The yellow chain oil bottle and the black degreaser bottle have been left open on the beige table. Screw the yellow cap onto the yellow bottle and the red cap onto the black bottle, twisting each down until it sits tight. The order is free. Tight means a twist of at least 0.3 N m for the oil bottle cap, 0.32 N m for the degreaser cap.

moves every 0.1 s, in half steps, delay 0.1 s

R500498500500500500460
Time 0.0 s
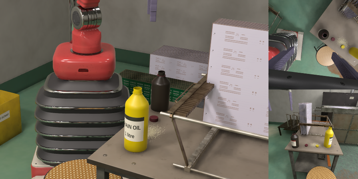C522 R522607716500600501506501400128

R496512501500494500460
R490534502500486500460
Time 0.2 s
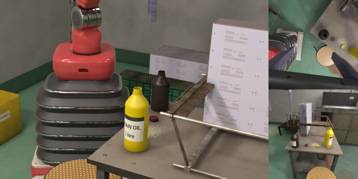C522 R522607716500600500506501400128

R483566505500474500460
R475594506500462500460
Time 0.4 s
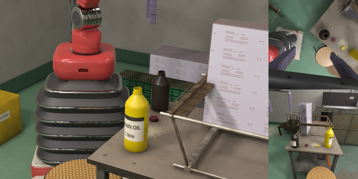C522 R521612716500600501512501401113

R471610507500454500460
R469614507500452500460
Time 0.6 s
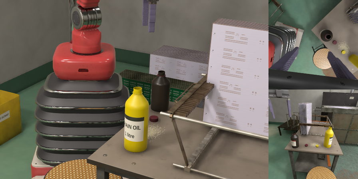C522 R518623717500600501526501404095

R471610507500454500468
R471602507498458500500
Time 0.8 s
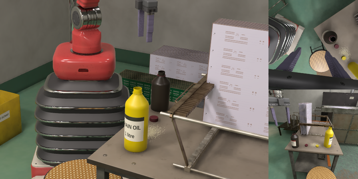C522 R515634718500600501542501409077

R477586506498466500500
R481566505500472500500
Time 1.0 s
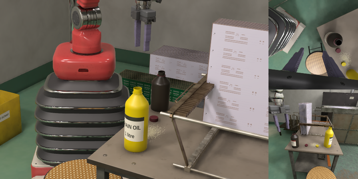C522 R512646719499600500557501418058

R488542502500482500500
hold
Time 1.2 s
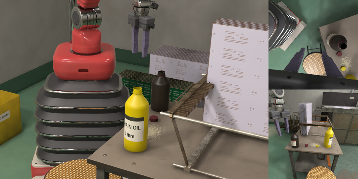C522 R511651719499600501562501422058

hold
R500496500
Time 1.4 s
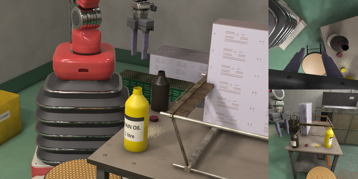C522 R510652719500600500563501423058

hold
hold
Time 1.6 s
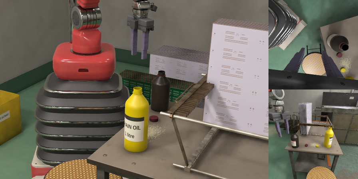C522 R510652719500600500563501422058

hold
hold
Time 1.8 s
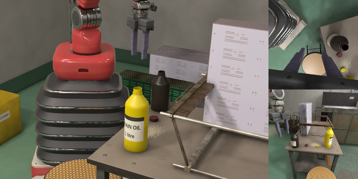C522 R510652719500600500563501422058

R500496500
hold
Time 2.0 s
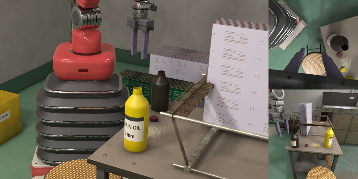C522 R510652719499600500563501422058

hold
hold
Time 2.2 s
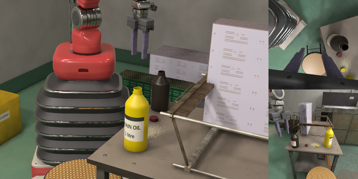C522 R510652719500600500563500422058

R499510480500498500500
R501522457500494500500
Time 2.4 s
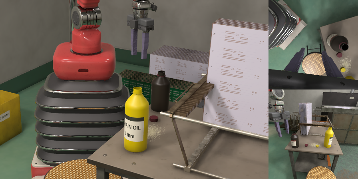C522 R510652719500600500563500422058

R504540428500492500500
R507548412500490498500
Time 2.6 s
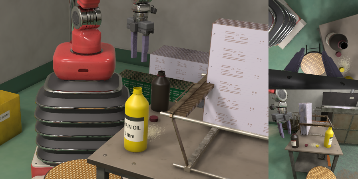C522 R511655714499600500565501424058

R510560401500488498500
R514562404498484498500
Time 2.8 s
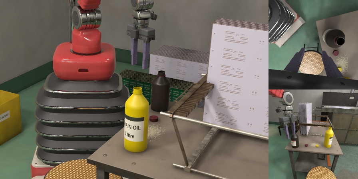C522 R511660704500600501568501426058

R526568411498480500500
R535572417498478500500
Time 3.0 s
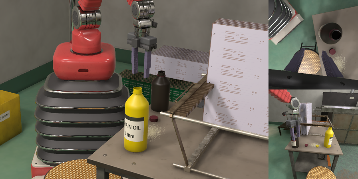C522 R513667695500600501572500430058

R542576422498474500500
R544576426498472500500
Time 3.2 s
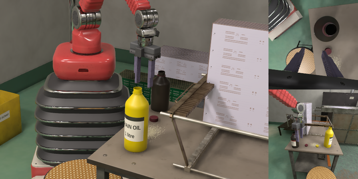C522 R517675687500600501577501436058

R545572430498472498500
R542566436498474498500
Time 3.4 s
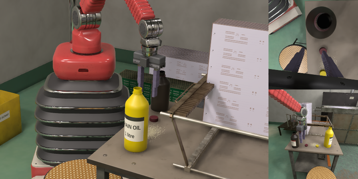C522 R521683679499600501583501445058

R534550450498478498500
R526538463498484498500
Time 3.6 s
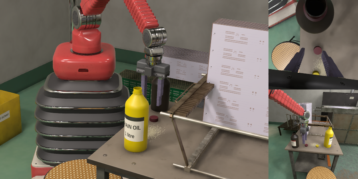C522 R525689673500600501588501452058

R515518479498490498500
hold
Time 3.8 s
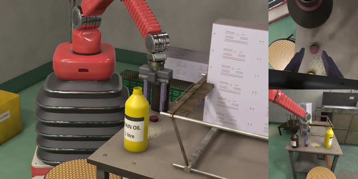C522 R527693670500600501590500456058

hold
R500498500
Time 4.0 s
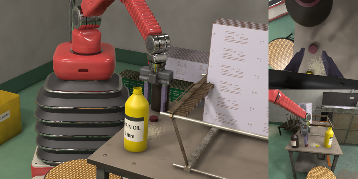C522 R528693670500600500591500458058

hold
R498506500
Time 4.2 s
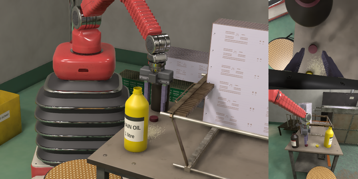C522 R528693669500600500591500458058

R498516500
R498528500
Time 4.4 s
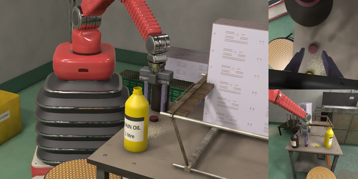C522 R528694669500600500591500457058

R498536500
R498536500
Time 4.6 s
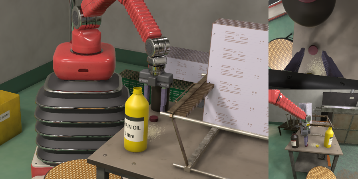C522 R528698669500600500590500457058

R498532500
R500522500500502500460
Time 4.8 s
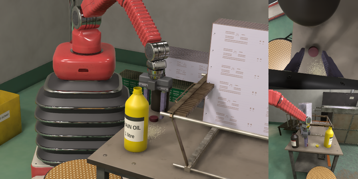C522 R527701670500600500590500457058

R500514500500502500460
R500506500500500500460
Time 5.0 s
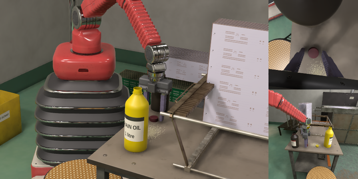C522 R527703670500600500590500457058

hold
R500500500500500500460
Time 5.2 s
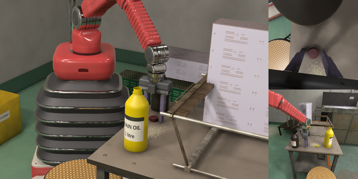C522 R527704670500600500590500457048

R500498500500500500460
R500498500500500500462
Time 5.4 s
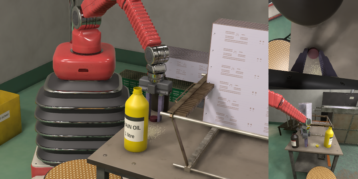C522 R527704670500600500590500457036

hold
hold
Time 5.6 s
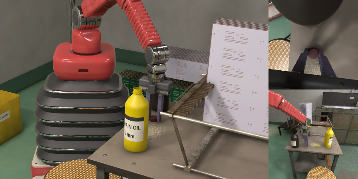C522 R527704670500600500590500457035

hold
hold
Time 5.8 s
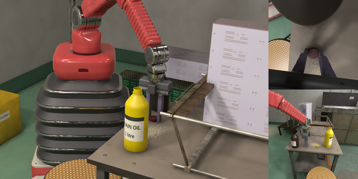C522 R527704670500600500590500457035

R500474500
R500446502500498500500
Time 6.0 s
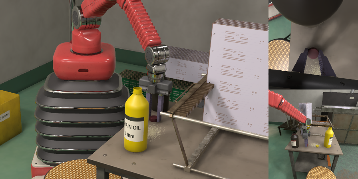C522 R527704670500600500590500457035

R503410508500486500500
R505392517500474500500
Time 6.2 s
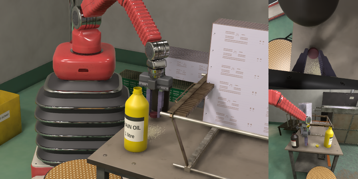C522 R528698670500600500591500458035

R507382529500464500500
R507384539500460500500
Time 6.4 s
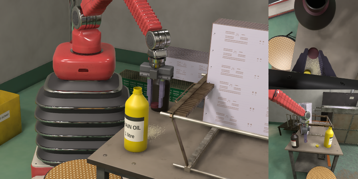C522 R528686672500600500595499468035

R508386547500456502500
R507388554500456502500
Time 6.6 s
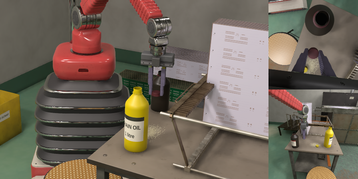C522 R529675676501600499598499482035

R509396563502454502500
R508406572502452500500
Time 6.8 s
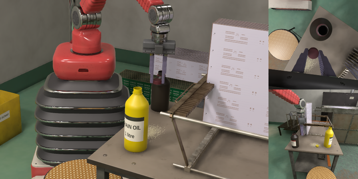C522 R530664681500600499600500498035

R510434584502452500500
R509464590502456500500
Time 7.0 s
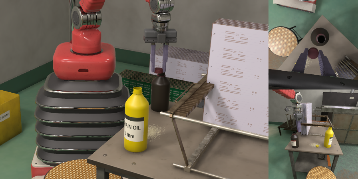C522 R531655689500600499599500515035

R510488582502464502500
R506496562502474502500
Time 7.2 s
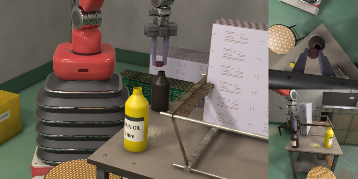C522 R532653698500600500596500530035

R504500534502486500500
hold
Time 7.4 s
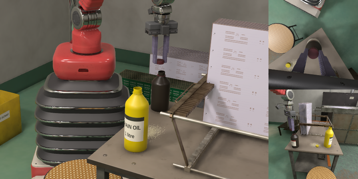C522 R532653704500600500593500537035

R500498500500500500500
hold
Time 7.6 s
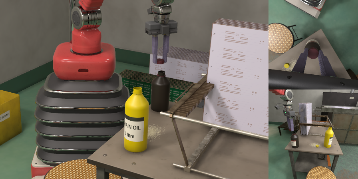C522 R532653704500600500592500538035

R500498500
R501502496
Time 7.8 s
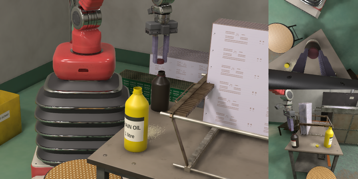C522 R533653704500600500592500538035

R504506489
R507512481
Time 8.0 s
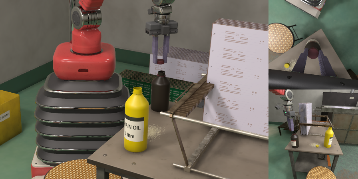C522 R533653704500600500593500538035

R509514478
R509518480
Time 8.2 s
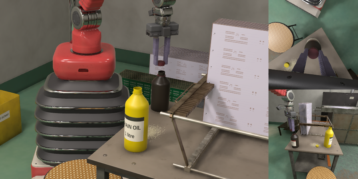C522 R534655702500600500593500538035

R508518485
R504518489
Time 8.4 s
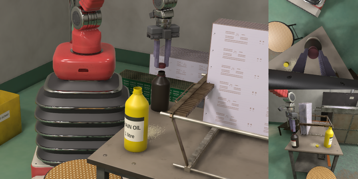C522 R534657700500600500593500538035

R501512496
R500512500
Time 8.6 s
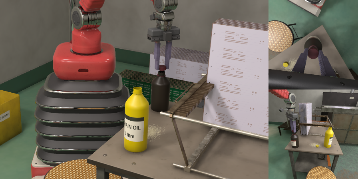C522 R535659699500600500593500538035

R500510500
R500510500
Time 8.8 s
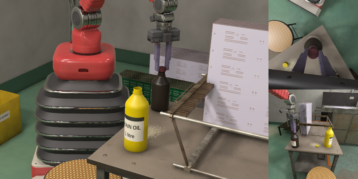C522 R535660699500600500593500538035

R500508500
R498510500
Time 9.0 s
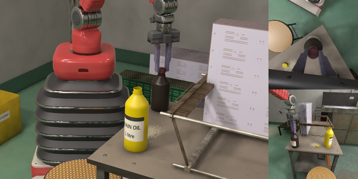C522 R535661699500600500593500538035

R500510500
R500506500
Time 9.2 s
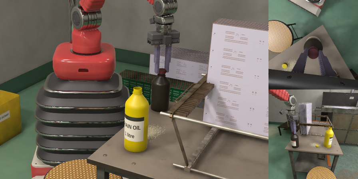C522 R535662699500600500593500538035

hold
hold
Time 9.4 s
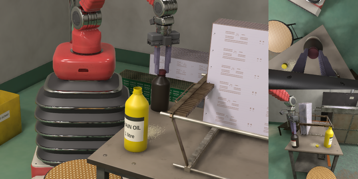C522 R535663699500600500593500538035

R500502500500530500500
R500504500500564500500
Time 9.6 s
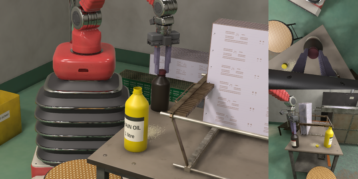C522 R535663699500600500595500532035

R500506500500590500500
R500508502500600500500
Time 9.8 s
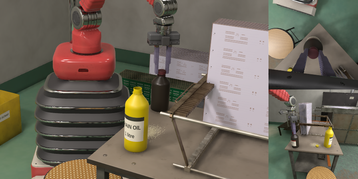C522 R535663699500600500599500511035

R500512502500604500500
R500514502500604500500
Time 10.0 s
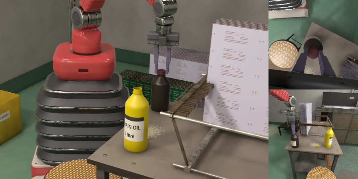C522 R535663699500600500597500476035

R498516502502606500500
R498518502502606500500
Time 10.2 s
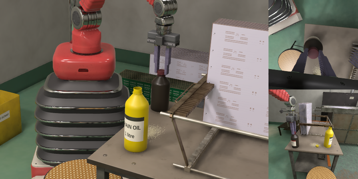C522 R535663699500600500583500444035

R498520502502606500500
R498522502502606502500
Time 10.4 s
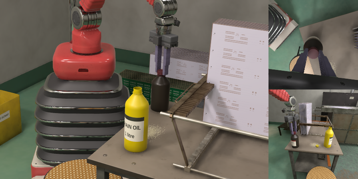C522 R535663699500600500557500418035

R498526502502606502500
R498528502502606500500
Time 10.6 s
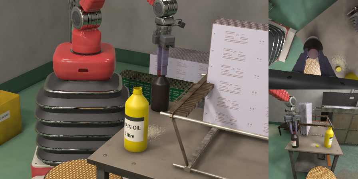C522 R535663699500600500524500403035

R499530504502606500500
R499532504502606502500
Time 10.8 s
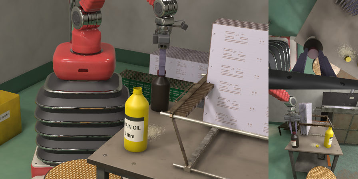C522 R535663699500600500488500401035

R497534505502606500500
R497536505502606500500
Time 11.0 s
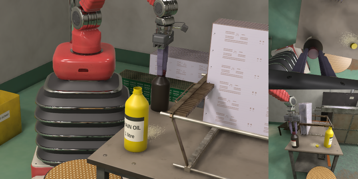C522 R535663699499600500453500412035

R497538505502606500500
R497542505502606502500
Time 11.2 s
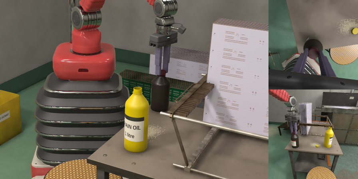C522 R535663699499600500425500434035

R497544505502606500500
R497546505502606500500
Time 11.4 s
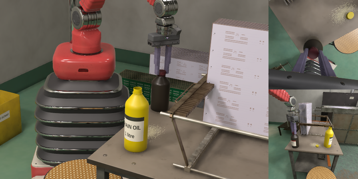C522 R535663699499600500406499465035

R497548507502606500500
R495550507502606502500
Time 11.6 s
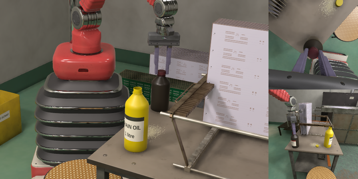C522 R535663699499600501400499501035

R495552507502606502500
R495552507502606502500
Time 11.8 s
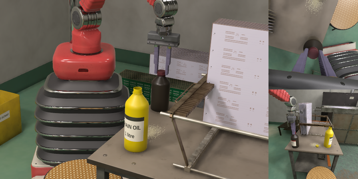C522 R535663699499600501407499536035

R495552507500600502500
R495552507500586502500
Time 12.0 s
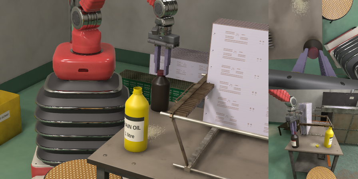C522 R535663699499600501431499573035

R495552507500570502500
R495552507500554502500
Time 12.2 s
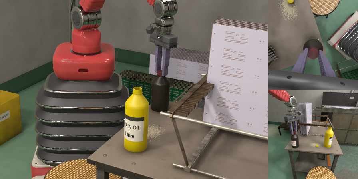C522 R535664699500600501452499587035

R495552507500540502500
R497552507502530502500
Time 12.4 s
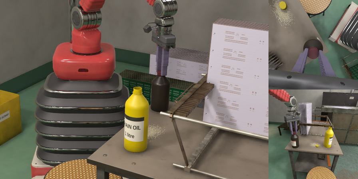C522 R535664699500600501462499593035

R497552507500522502500
hold
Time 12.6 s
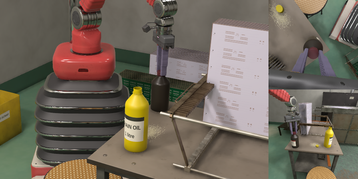C522 R535664699500600501470499595035

hold
R498528502500504500500
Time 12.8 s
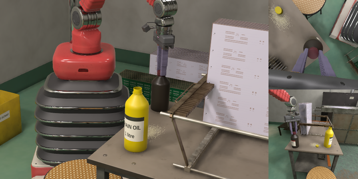C522 R535664699500600501472499596035

R500506500498504500513
R500502498
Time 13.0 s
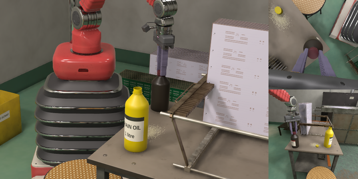C522 R535664699500600501473499596035

R500500498498502498500
hold
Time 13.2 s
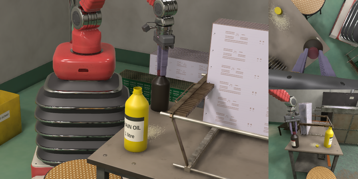C522 R535664699499600501473499596035

hold
R500498500
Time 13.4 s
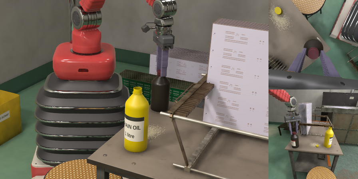C522 R535664699500600501474500596048

R500494500500500500510
R500472500
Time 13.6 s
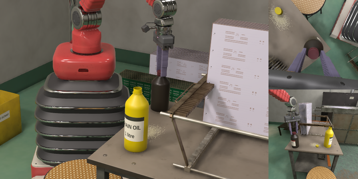C522 R535664699500600500474500596052

R499448492498496500500
R491434457494482499500
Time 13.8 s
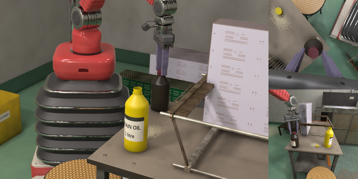C522 R535661699500600500473500596058

R482436418489468498500
R477446388486458498500
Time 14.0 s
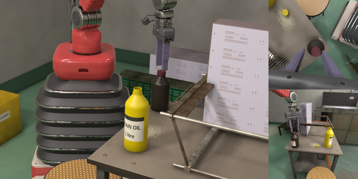C522 R534654693501600498466502594058

R476456380484452499500
R475466374484450499500
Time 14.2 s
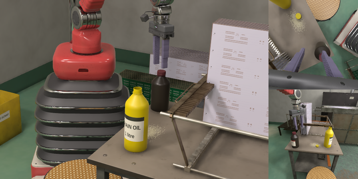C522 R531648679503600492448508585058

R475468374482452501500
R477470374480452501500
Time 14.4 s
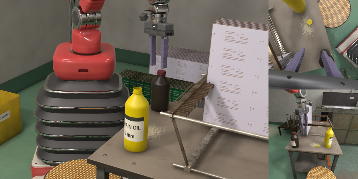C522 R529646669505599489438512577058

R477470376478452504500
R476472380479454506500
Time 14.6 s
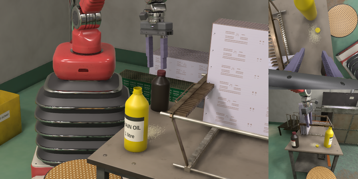C522 R527643657507598483426516565058

R478474392479458506500
R481480412483466505500
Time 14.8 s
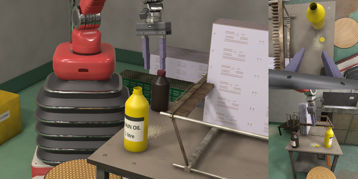C522 R524640642508597476414519548058

R485484436487476504500
R494490464492488503500
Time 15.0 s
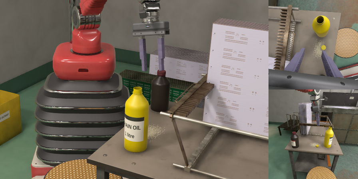C522 R522639637509596473411520540058

hold
hold
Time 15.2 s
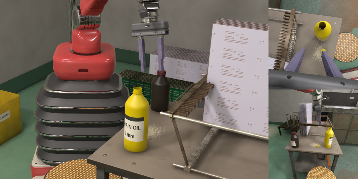C522 R522638634509595472409519537058

R500498500
hold
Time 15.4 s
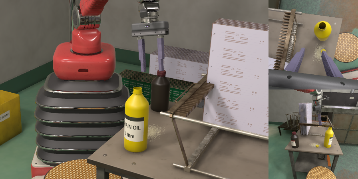C522 R522638634509595471409520537058

R495498493498492502500
R485498480493480505500
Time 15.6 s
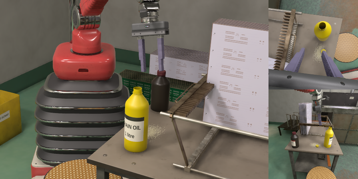C522 R522638634509595471409520537058

R469496463485462509500
R457494448480446514500
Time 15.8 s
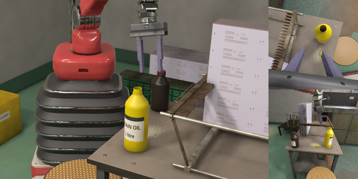C522 R519638630510594468404518523058

R451494439477438518500
R451496439475440520500
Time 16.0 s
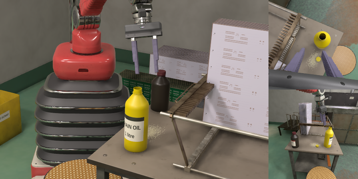C522 R515638625512593465401515507058

R459494448477448520500
R467494459483460517500
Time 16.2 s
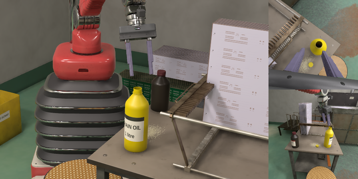C522 R511638619513590459401508485058

R479496473488474510500
hold
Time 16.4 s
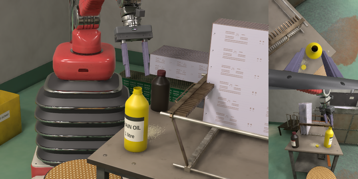C522 R508637616514589456404501472058

R498496498
hold
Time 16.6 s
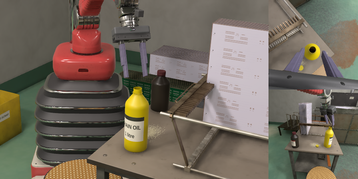C522 R507637615515588455405500470058

hold
hold
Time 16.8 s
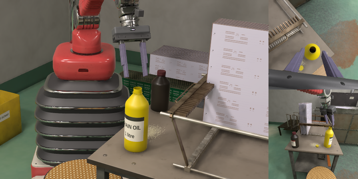C522 R507637615514588455405500470058

hold
R503510495
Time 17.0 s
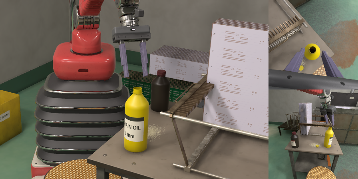C522 R507637615514588455405500470058

R506524489
R507534483
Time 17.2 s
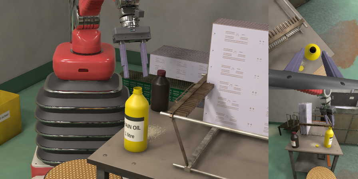C522 R507639614514588455405500470058

R507532481
R505532483
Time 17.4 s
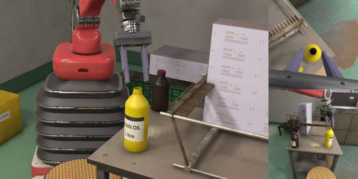C522 R508642613514588455405500470058

R506526485500500500495
R502518489
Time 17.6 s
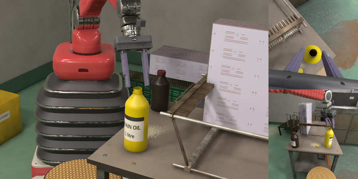C522 R509646611514588455405500470058

R501510494
R500504498
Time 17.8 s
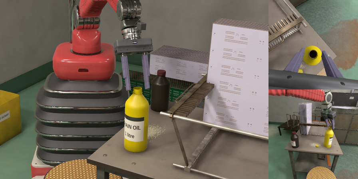C522 R509647610514588455405500470058

hold
R500498500500500500495
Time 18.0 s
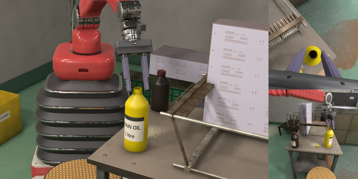C522 R509648610514588455405500470053

hold
R500496500500500500495
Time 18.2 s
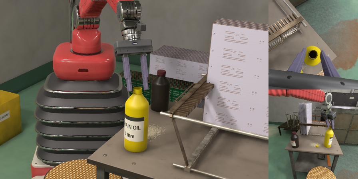C522 R509648610514588455405500470048

hold
R500498500500500500495
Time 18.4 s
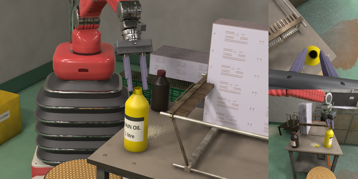C522 R509648610514588455405500470043

hold
R500498500500500500495
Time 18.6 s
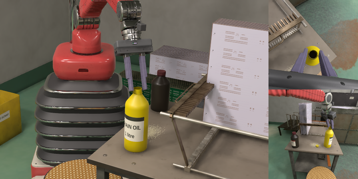C522 R509648610514588455405500470038

hold
R500498500500500500495
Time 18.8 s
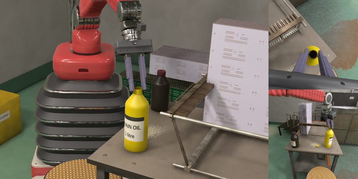C522 R509648610514588455405500470033

hold
R500498500500500500495
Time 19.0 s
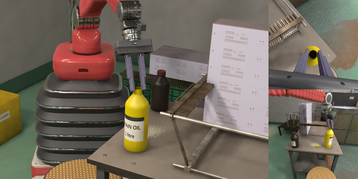C522 R509648610514588455405500470030

hold
hold
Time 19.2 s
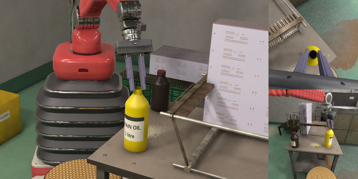C522 R509648610514588455405500470029

R500486500
R500474502
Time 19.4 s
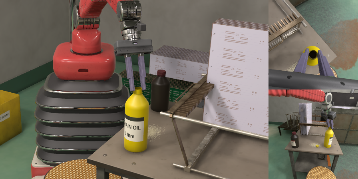C522 R509648610514588455405500470029

R506460511498498500500
R514458524498496500500
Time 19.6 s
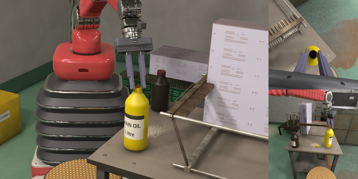C522 R509646610514589456405500470029

R529464550500492500500
R539480573502490500500
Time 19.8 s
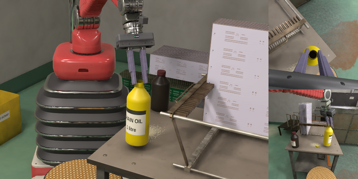C522 R512641615515588456405500468029

R547488585500490500500
R549494589502490500500
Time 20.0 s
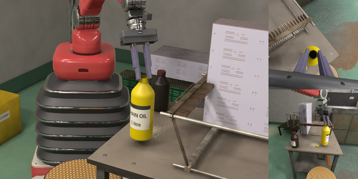C522 R515641621517588456406500465029

R549494587502488502500
R549496585502488500500
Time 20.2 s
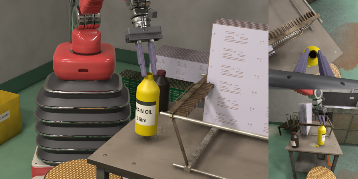C522 R521640630518588457408500462029

R547496585500488500500
R547496587502488500500
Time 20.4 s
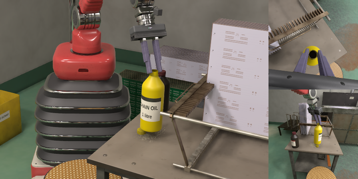C522 R525640638520588457409500458029

R549496587500488502500
R548498583500488500500
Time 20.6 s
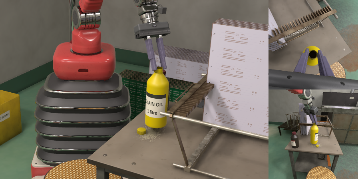C522 R530640647522588458411500454029

R543502574500490500500
R533508561502492500500
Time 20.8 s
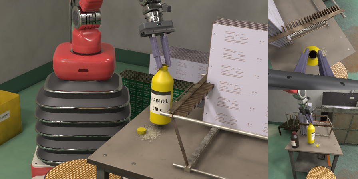C522 R536641657524588459413500450029

R520518537
R507522517
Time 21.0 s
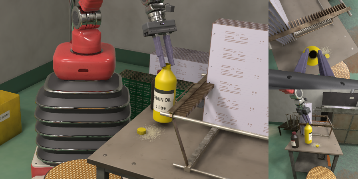C522 R538642661524588460414500448029

R500516502
hold
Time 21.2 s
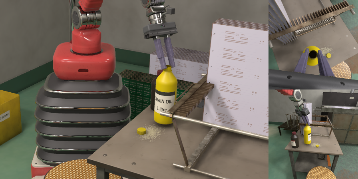C522 R539645662524588460414500448029

hold
hold
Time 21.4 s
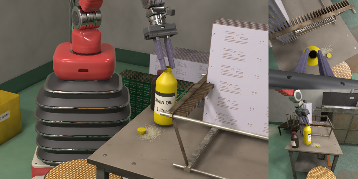C522 R539646662524588460414500448029

hold
R498500500500500500490
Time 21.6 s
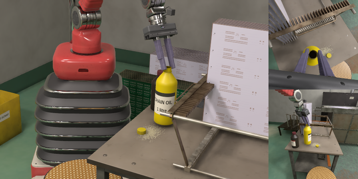C522 R539645662524588460414500448029

R498506500
R498508500
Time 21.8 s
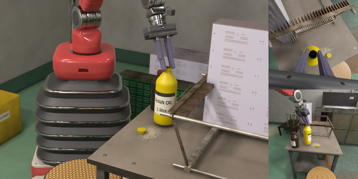C522 R539646662524588460414500448029

R500504500
R500502500
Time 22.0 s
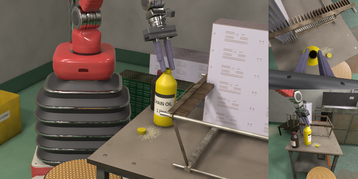C522 R539647662524588460414500448029

R500502500500500500516
hold
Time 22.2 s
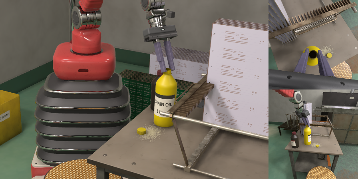C522 R539648661524588460414500448029

hold
hold
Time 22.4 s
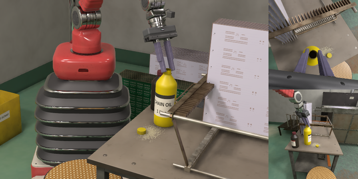C522 R539648661524588460414500448029

hold
hold
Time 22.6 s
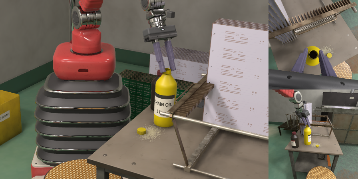C522 R539648661524588460414500448045

R498496502500500500513
R493480509
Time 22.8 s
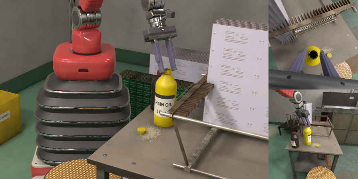C522 R539648661524588460414500448050

R485460517500496502500
R462444515500480512500
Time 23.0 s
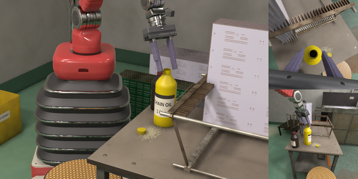C522 R537644663524588460415500448058

R438446506502462522500
R425476488503446530500
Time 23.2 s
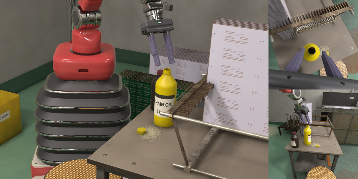C522 R534640664523590462419496441058

R425518476506436536500
R436560470508436535500
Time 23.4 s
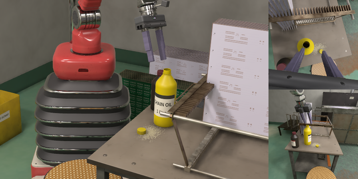C522 R526639663521592467433489426058

R446578468509440531500
R458590467509444527500
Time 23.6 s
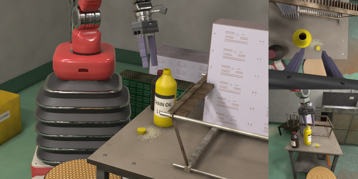C522 R520645660516595474453485413058

R465594463510446523500
R476598464510448521500
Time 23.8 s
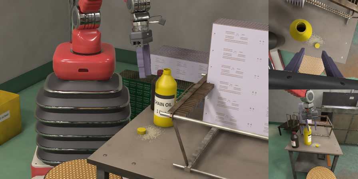C522 R516654656512597480472484405058

R483598460511450518500
R495598460511450514500
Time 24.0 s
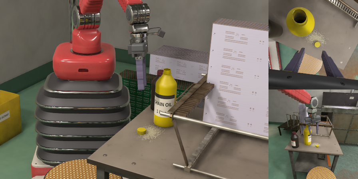C522 R513665652508599486491487401058

R499598458510452512500
R504592461510456511500
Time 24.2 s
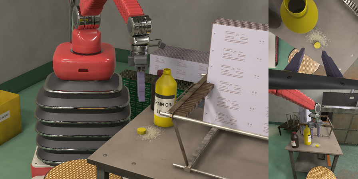C522 R513675648506600492509491401058

R506584463510462511500
R505568469507470507500
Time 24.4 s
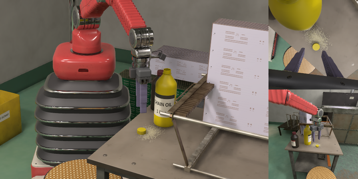C522 R514686643502600498527497404058

R504550477505478505500
R500524488502488502500
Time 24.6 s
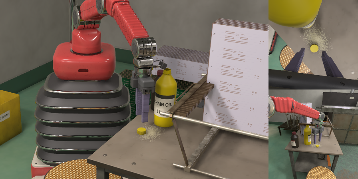C522 R514692641500600500535500406058

hold
R500498500
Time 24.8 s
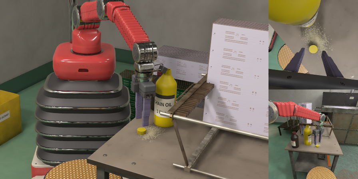C522 R514693640500600500537500407058

hold
hold
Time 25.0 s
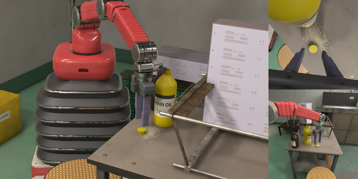C522 R514693641500600500537500407058

hold
R500510500
R500524500
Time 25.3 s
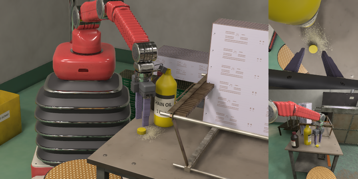C522 R514693641500600500537500407058

R500536500
R500536500
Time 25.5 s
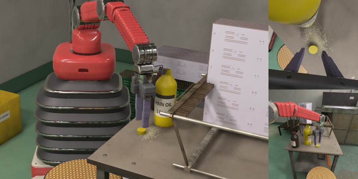C522 R514696641500600500537500407058

R500532500
R500526500500500500460
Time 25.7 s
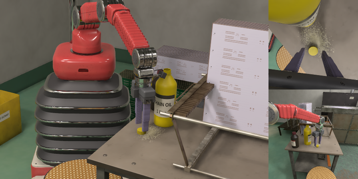C522 R514699641500600500537500407058

R500518500500500500460
R500512500500500500460
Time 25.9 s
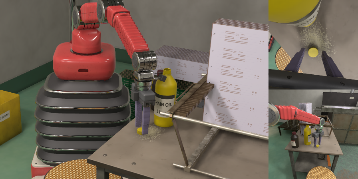C522 R514702641500600500537500407058

hold
hold
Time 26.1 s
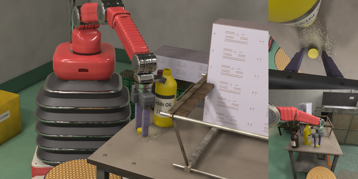C522 R514704641500600500537500407058

R500496500498500500460
R500498500500500500460
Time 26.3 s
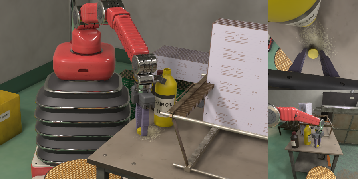C522 R514704641500600500537500407041

hold
hold
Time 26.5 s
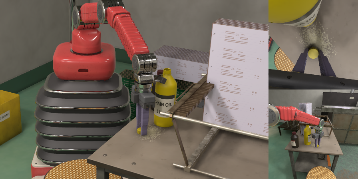C522 R514704641500600500537500407034

hold
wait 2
R500472500500498500500
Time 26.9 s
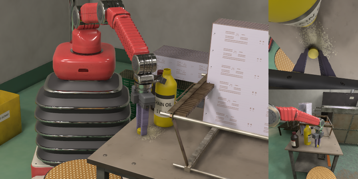C522 R514704641500600500537500407034

R500444502498494500500
R503406508498476500500
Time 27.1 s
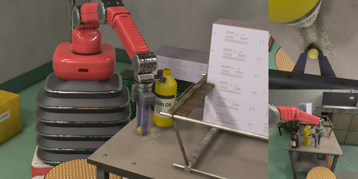C522 R514701641500600500538500407034

R507390515500454500500
R510376521502438500500
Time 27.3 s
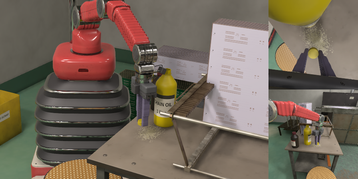C522 R515692642500600499547499412034

R512378524502434500500
R515378530500432500500
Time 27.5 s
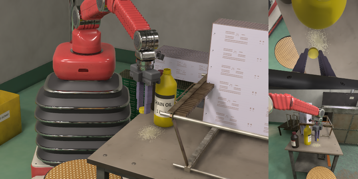C522 R516680644500600500566500424034

R518378534500434500500
R520380537500436500500
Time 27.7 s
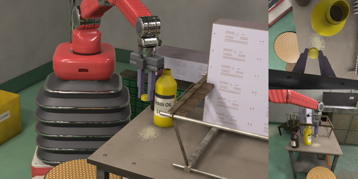C522 R518668647501600499581499442034

R523382539500438502500
R530388546500438502500
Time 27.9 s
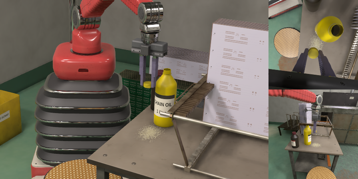C522 R520656650501600499592499461034

R539400552500436502500
R553430560502434502500
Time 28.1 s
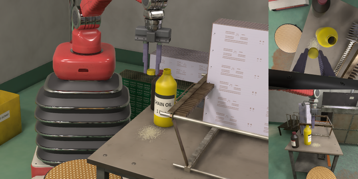C522 R523645655500600499598500482034

R563462562502436500500
R558488555502448500500
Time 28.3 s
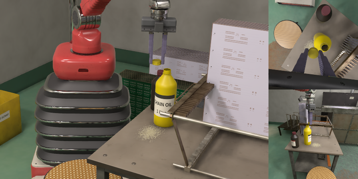C522 R529638661500600500600500505034

R545496541500462500500
R526500524500480500500
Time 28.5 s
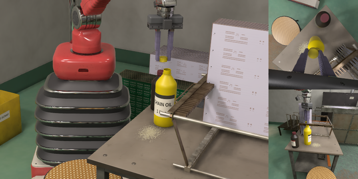C522 R534638666500600500597500522034

hold
hold
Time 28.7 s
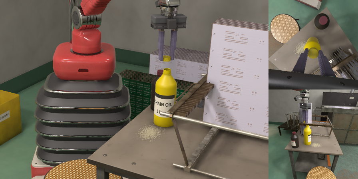C522 R536638668500600500596500528034

R498500500500500500500
hold
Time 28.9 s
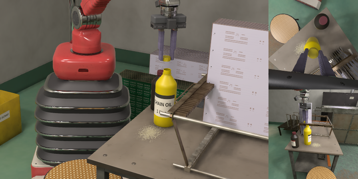C522 R536638668500600500596500528034

R500498500
R501500494
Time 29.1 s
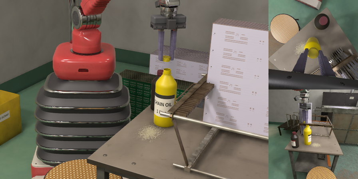C522 R536638669500600500596500528034

R502504488
R503510481
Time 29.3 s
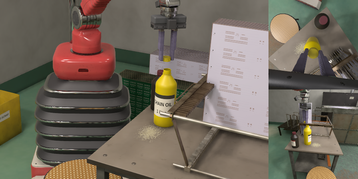C522 R536638668500600500596500528034

R506514477
R505518479
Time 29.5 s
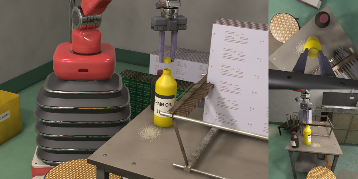C522 R537640665500600500596500528034

R503518483
R502516489
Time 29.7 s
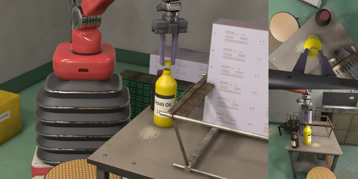C522 R538642663500600500596500528034

R501514494
R500510498
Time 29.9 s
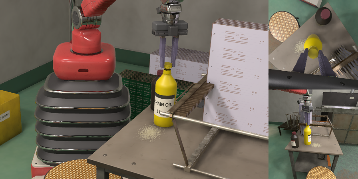C522 R538644663500600500596500528034

R500508500
R500510502
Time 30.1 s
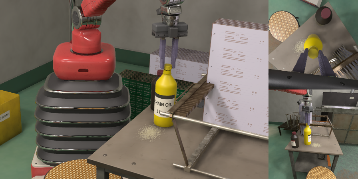C522 R538645663500600500596500528034

R500510500
R498510500
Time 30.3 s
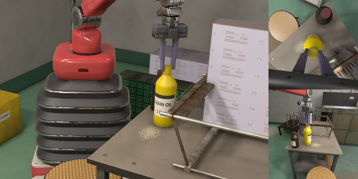C522 R538646663500600500596500528034

R500508500
R500506500
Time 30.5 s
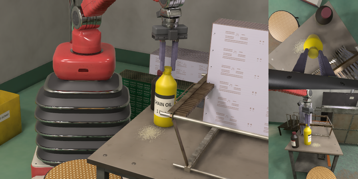C522 R538647663500600500596500528034

hold
hold
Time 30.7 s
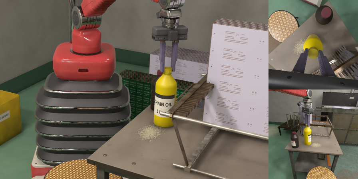C522 R538648663500600500596500528034

hold
R498502500500530500500
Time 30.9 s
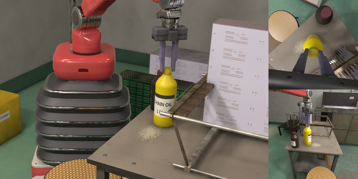C522 R538648663500600500596500528034

R498504500500564500500
R500508500500590500500
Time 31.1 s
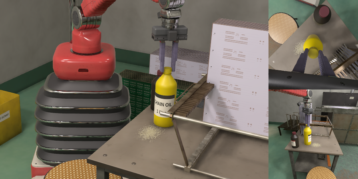C522 R538648663500600500599500516034

R500510500500600500500
R498512502502604500500
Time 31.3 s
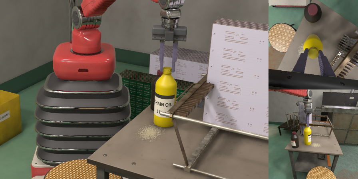C522 R538648663500600500597500475034

R498516502502604500500
R498518502502606502500
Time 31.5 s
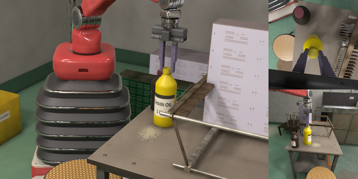C522 R538648663500600500587500450034

R498520502502606502500
R499522504502606502500
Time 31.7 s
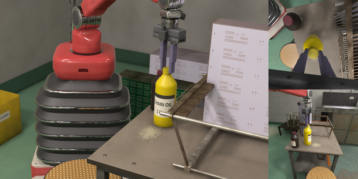C522 R538648663500600500563500423034

R499526504502606500500
R499528504502606502500
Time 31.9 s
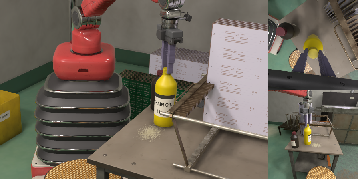C522 R538648663500600500532500405034

R499530504502606502500
R499534504502606502500
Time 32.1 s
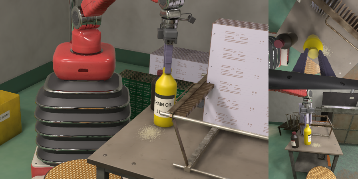C522 R538648663500600500496500400034

R499536504502606500500
R499538504502606502500
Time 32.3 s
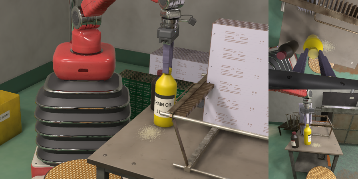C522 R538648663500600500452500412034

R499542504504606501500
R499544504504606501500
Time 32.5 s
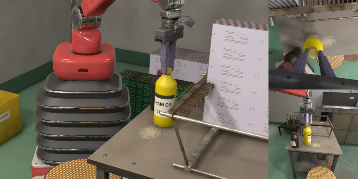C522 R538648663500600500430499428034

R499546504502606502500
R499550504502606502500
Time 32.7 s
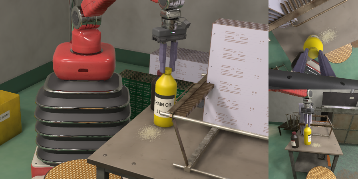C522 R538648663500600500409500458034

R499552506502606502500
R499554506504606501500
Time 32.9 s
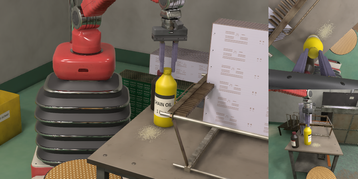C522 R538648663500600500400500502034

R499558506504606501500
R499560504504606501500
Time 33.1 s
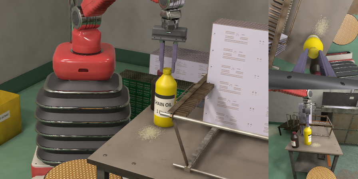C522 R538648663500600500404500529034

R499560506502606502500
R499560506502602502500
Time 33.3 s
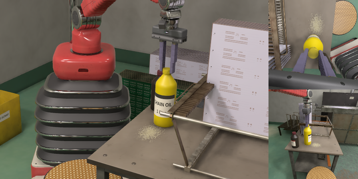C522 R538648663500600500427500568034

R499560504504588501500
R499560504504570501500
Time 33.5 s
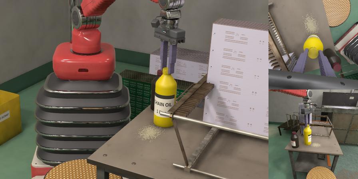C522 R538648663500600500446500584034

R499560504505552503500
R499560504503538504500
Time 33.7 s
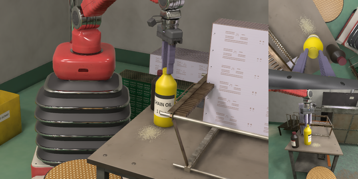C522 R538648663500600500469500595034

R499560504502528502500
R499560504502522502500
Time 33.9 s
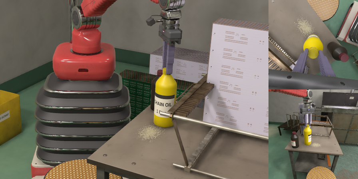C522 R538648663500600500476500597034

R499560504
hold
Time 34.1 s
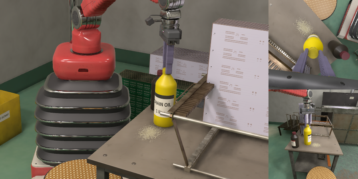C522 R538648663500600500482500598034

hold
R500530502502504502500
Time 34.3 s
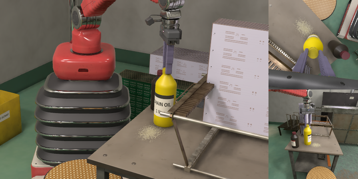C522 R538648663500600500482500598034

R500506500500504500513
R500502500
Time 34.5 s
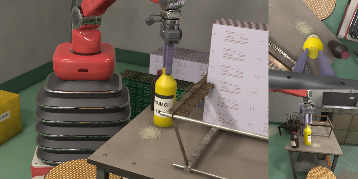C522 R538648663500600501483499599034

R500500498
hold
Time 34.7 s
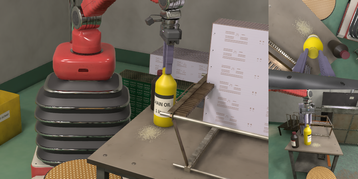C522 R538648663500600500483499599034

hold
hold
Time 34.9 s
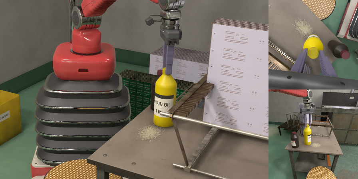C522 R538649663500600500484500599044

R500494500500500500524
R500482500
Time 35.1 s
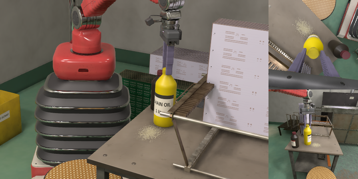C522 R538649663500600500484500599051

R498466502
R492446512
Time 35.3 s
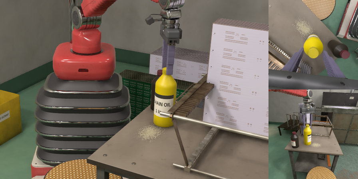C522 R538647663500600500484499599069

R486438525
R476446540
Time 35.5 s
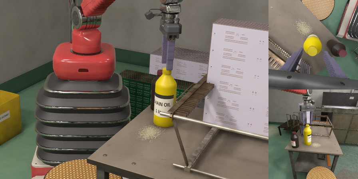C522 R537641664500600500484500599071

R470464550
R471478545
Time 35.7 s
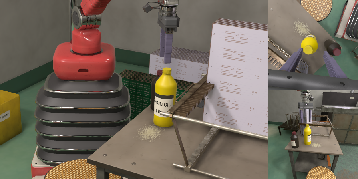C522 R534637668500600500484500599071

R477486534500500500500
R489492518
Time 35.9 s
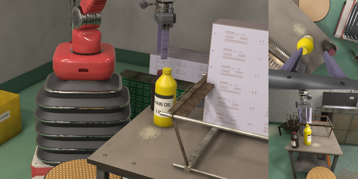C522 R532635673500600500484500599071

R495496507
hold
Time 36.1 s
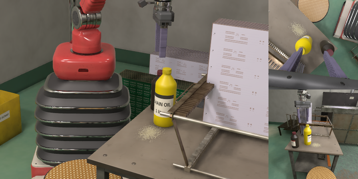C522 R531634674500600500484500599071

hold
hold
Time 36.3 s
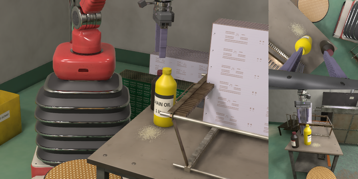C522 R531635674500600500484500599071

hold
hold
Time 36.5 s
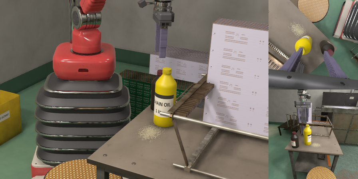C522 R531635674500600500484500599071

hold
hold
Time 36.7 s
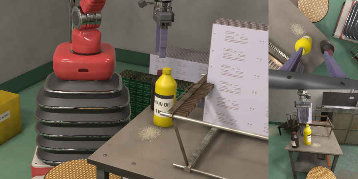C522 R531635674500600500484500599071

hold
hold
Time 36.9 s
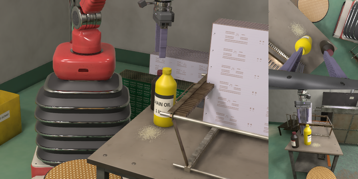C522 R531635674500600500484500599071

done
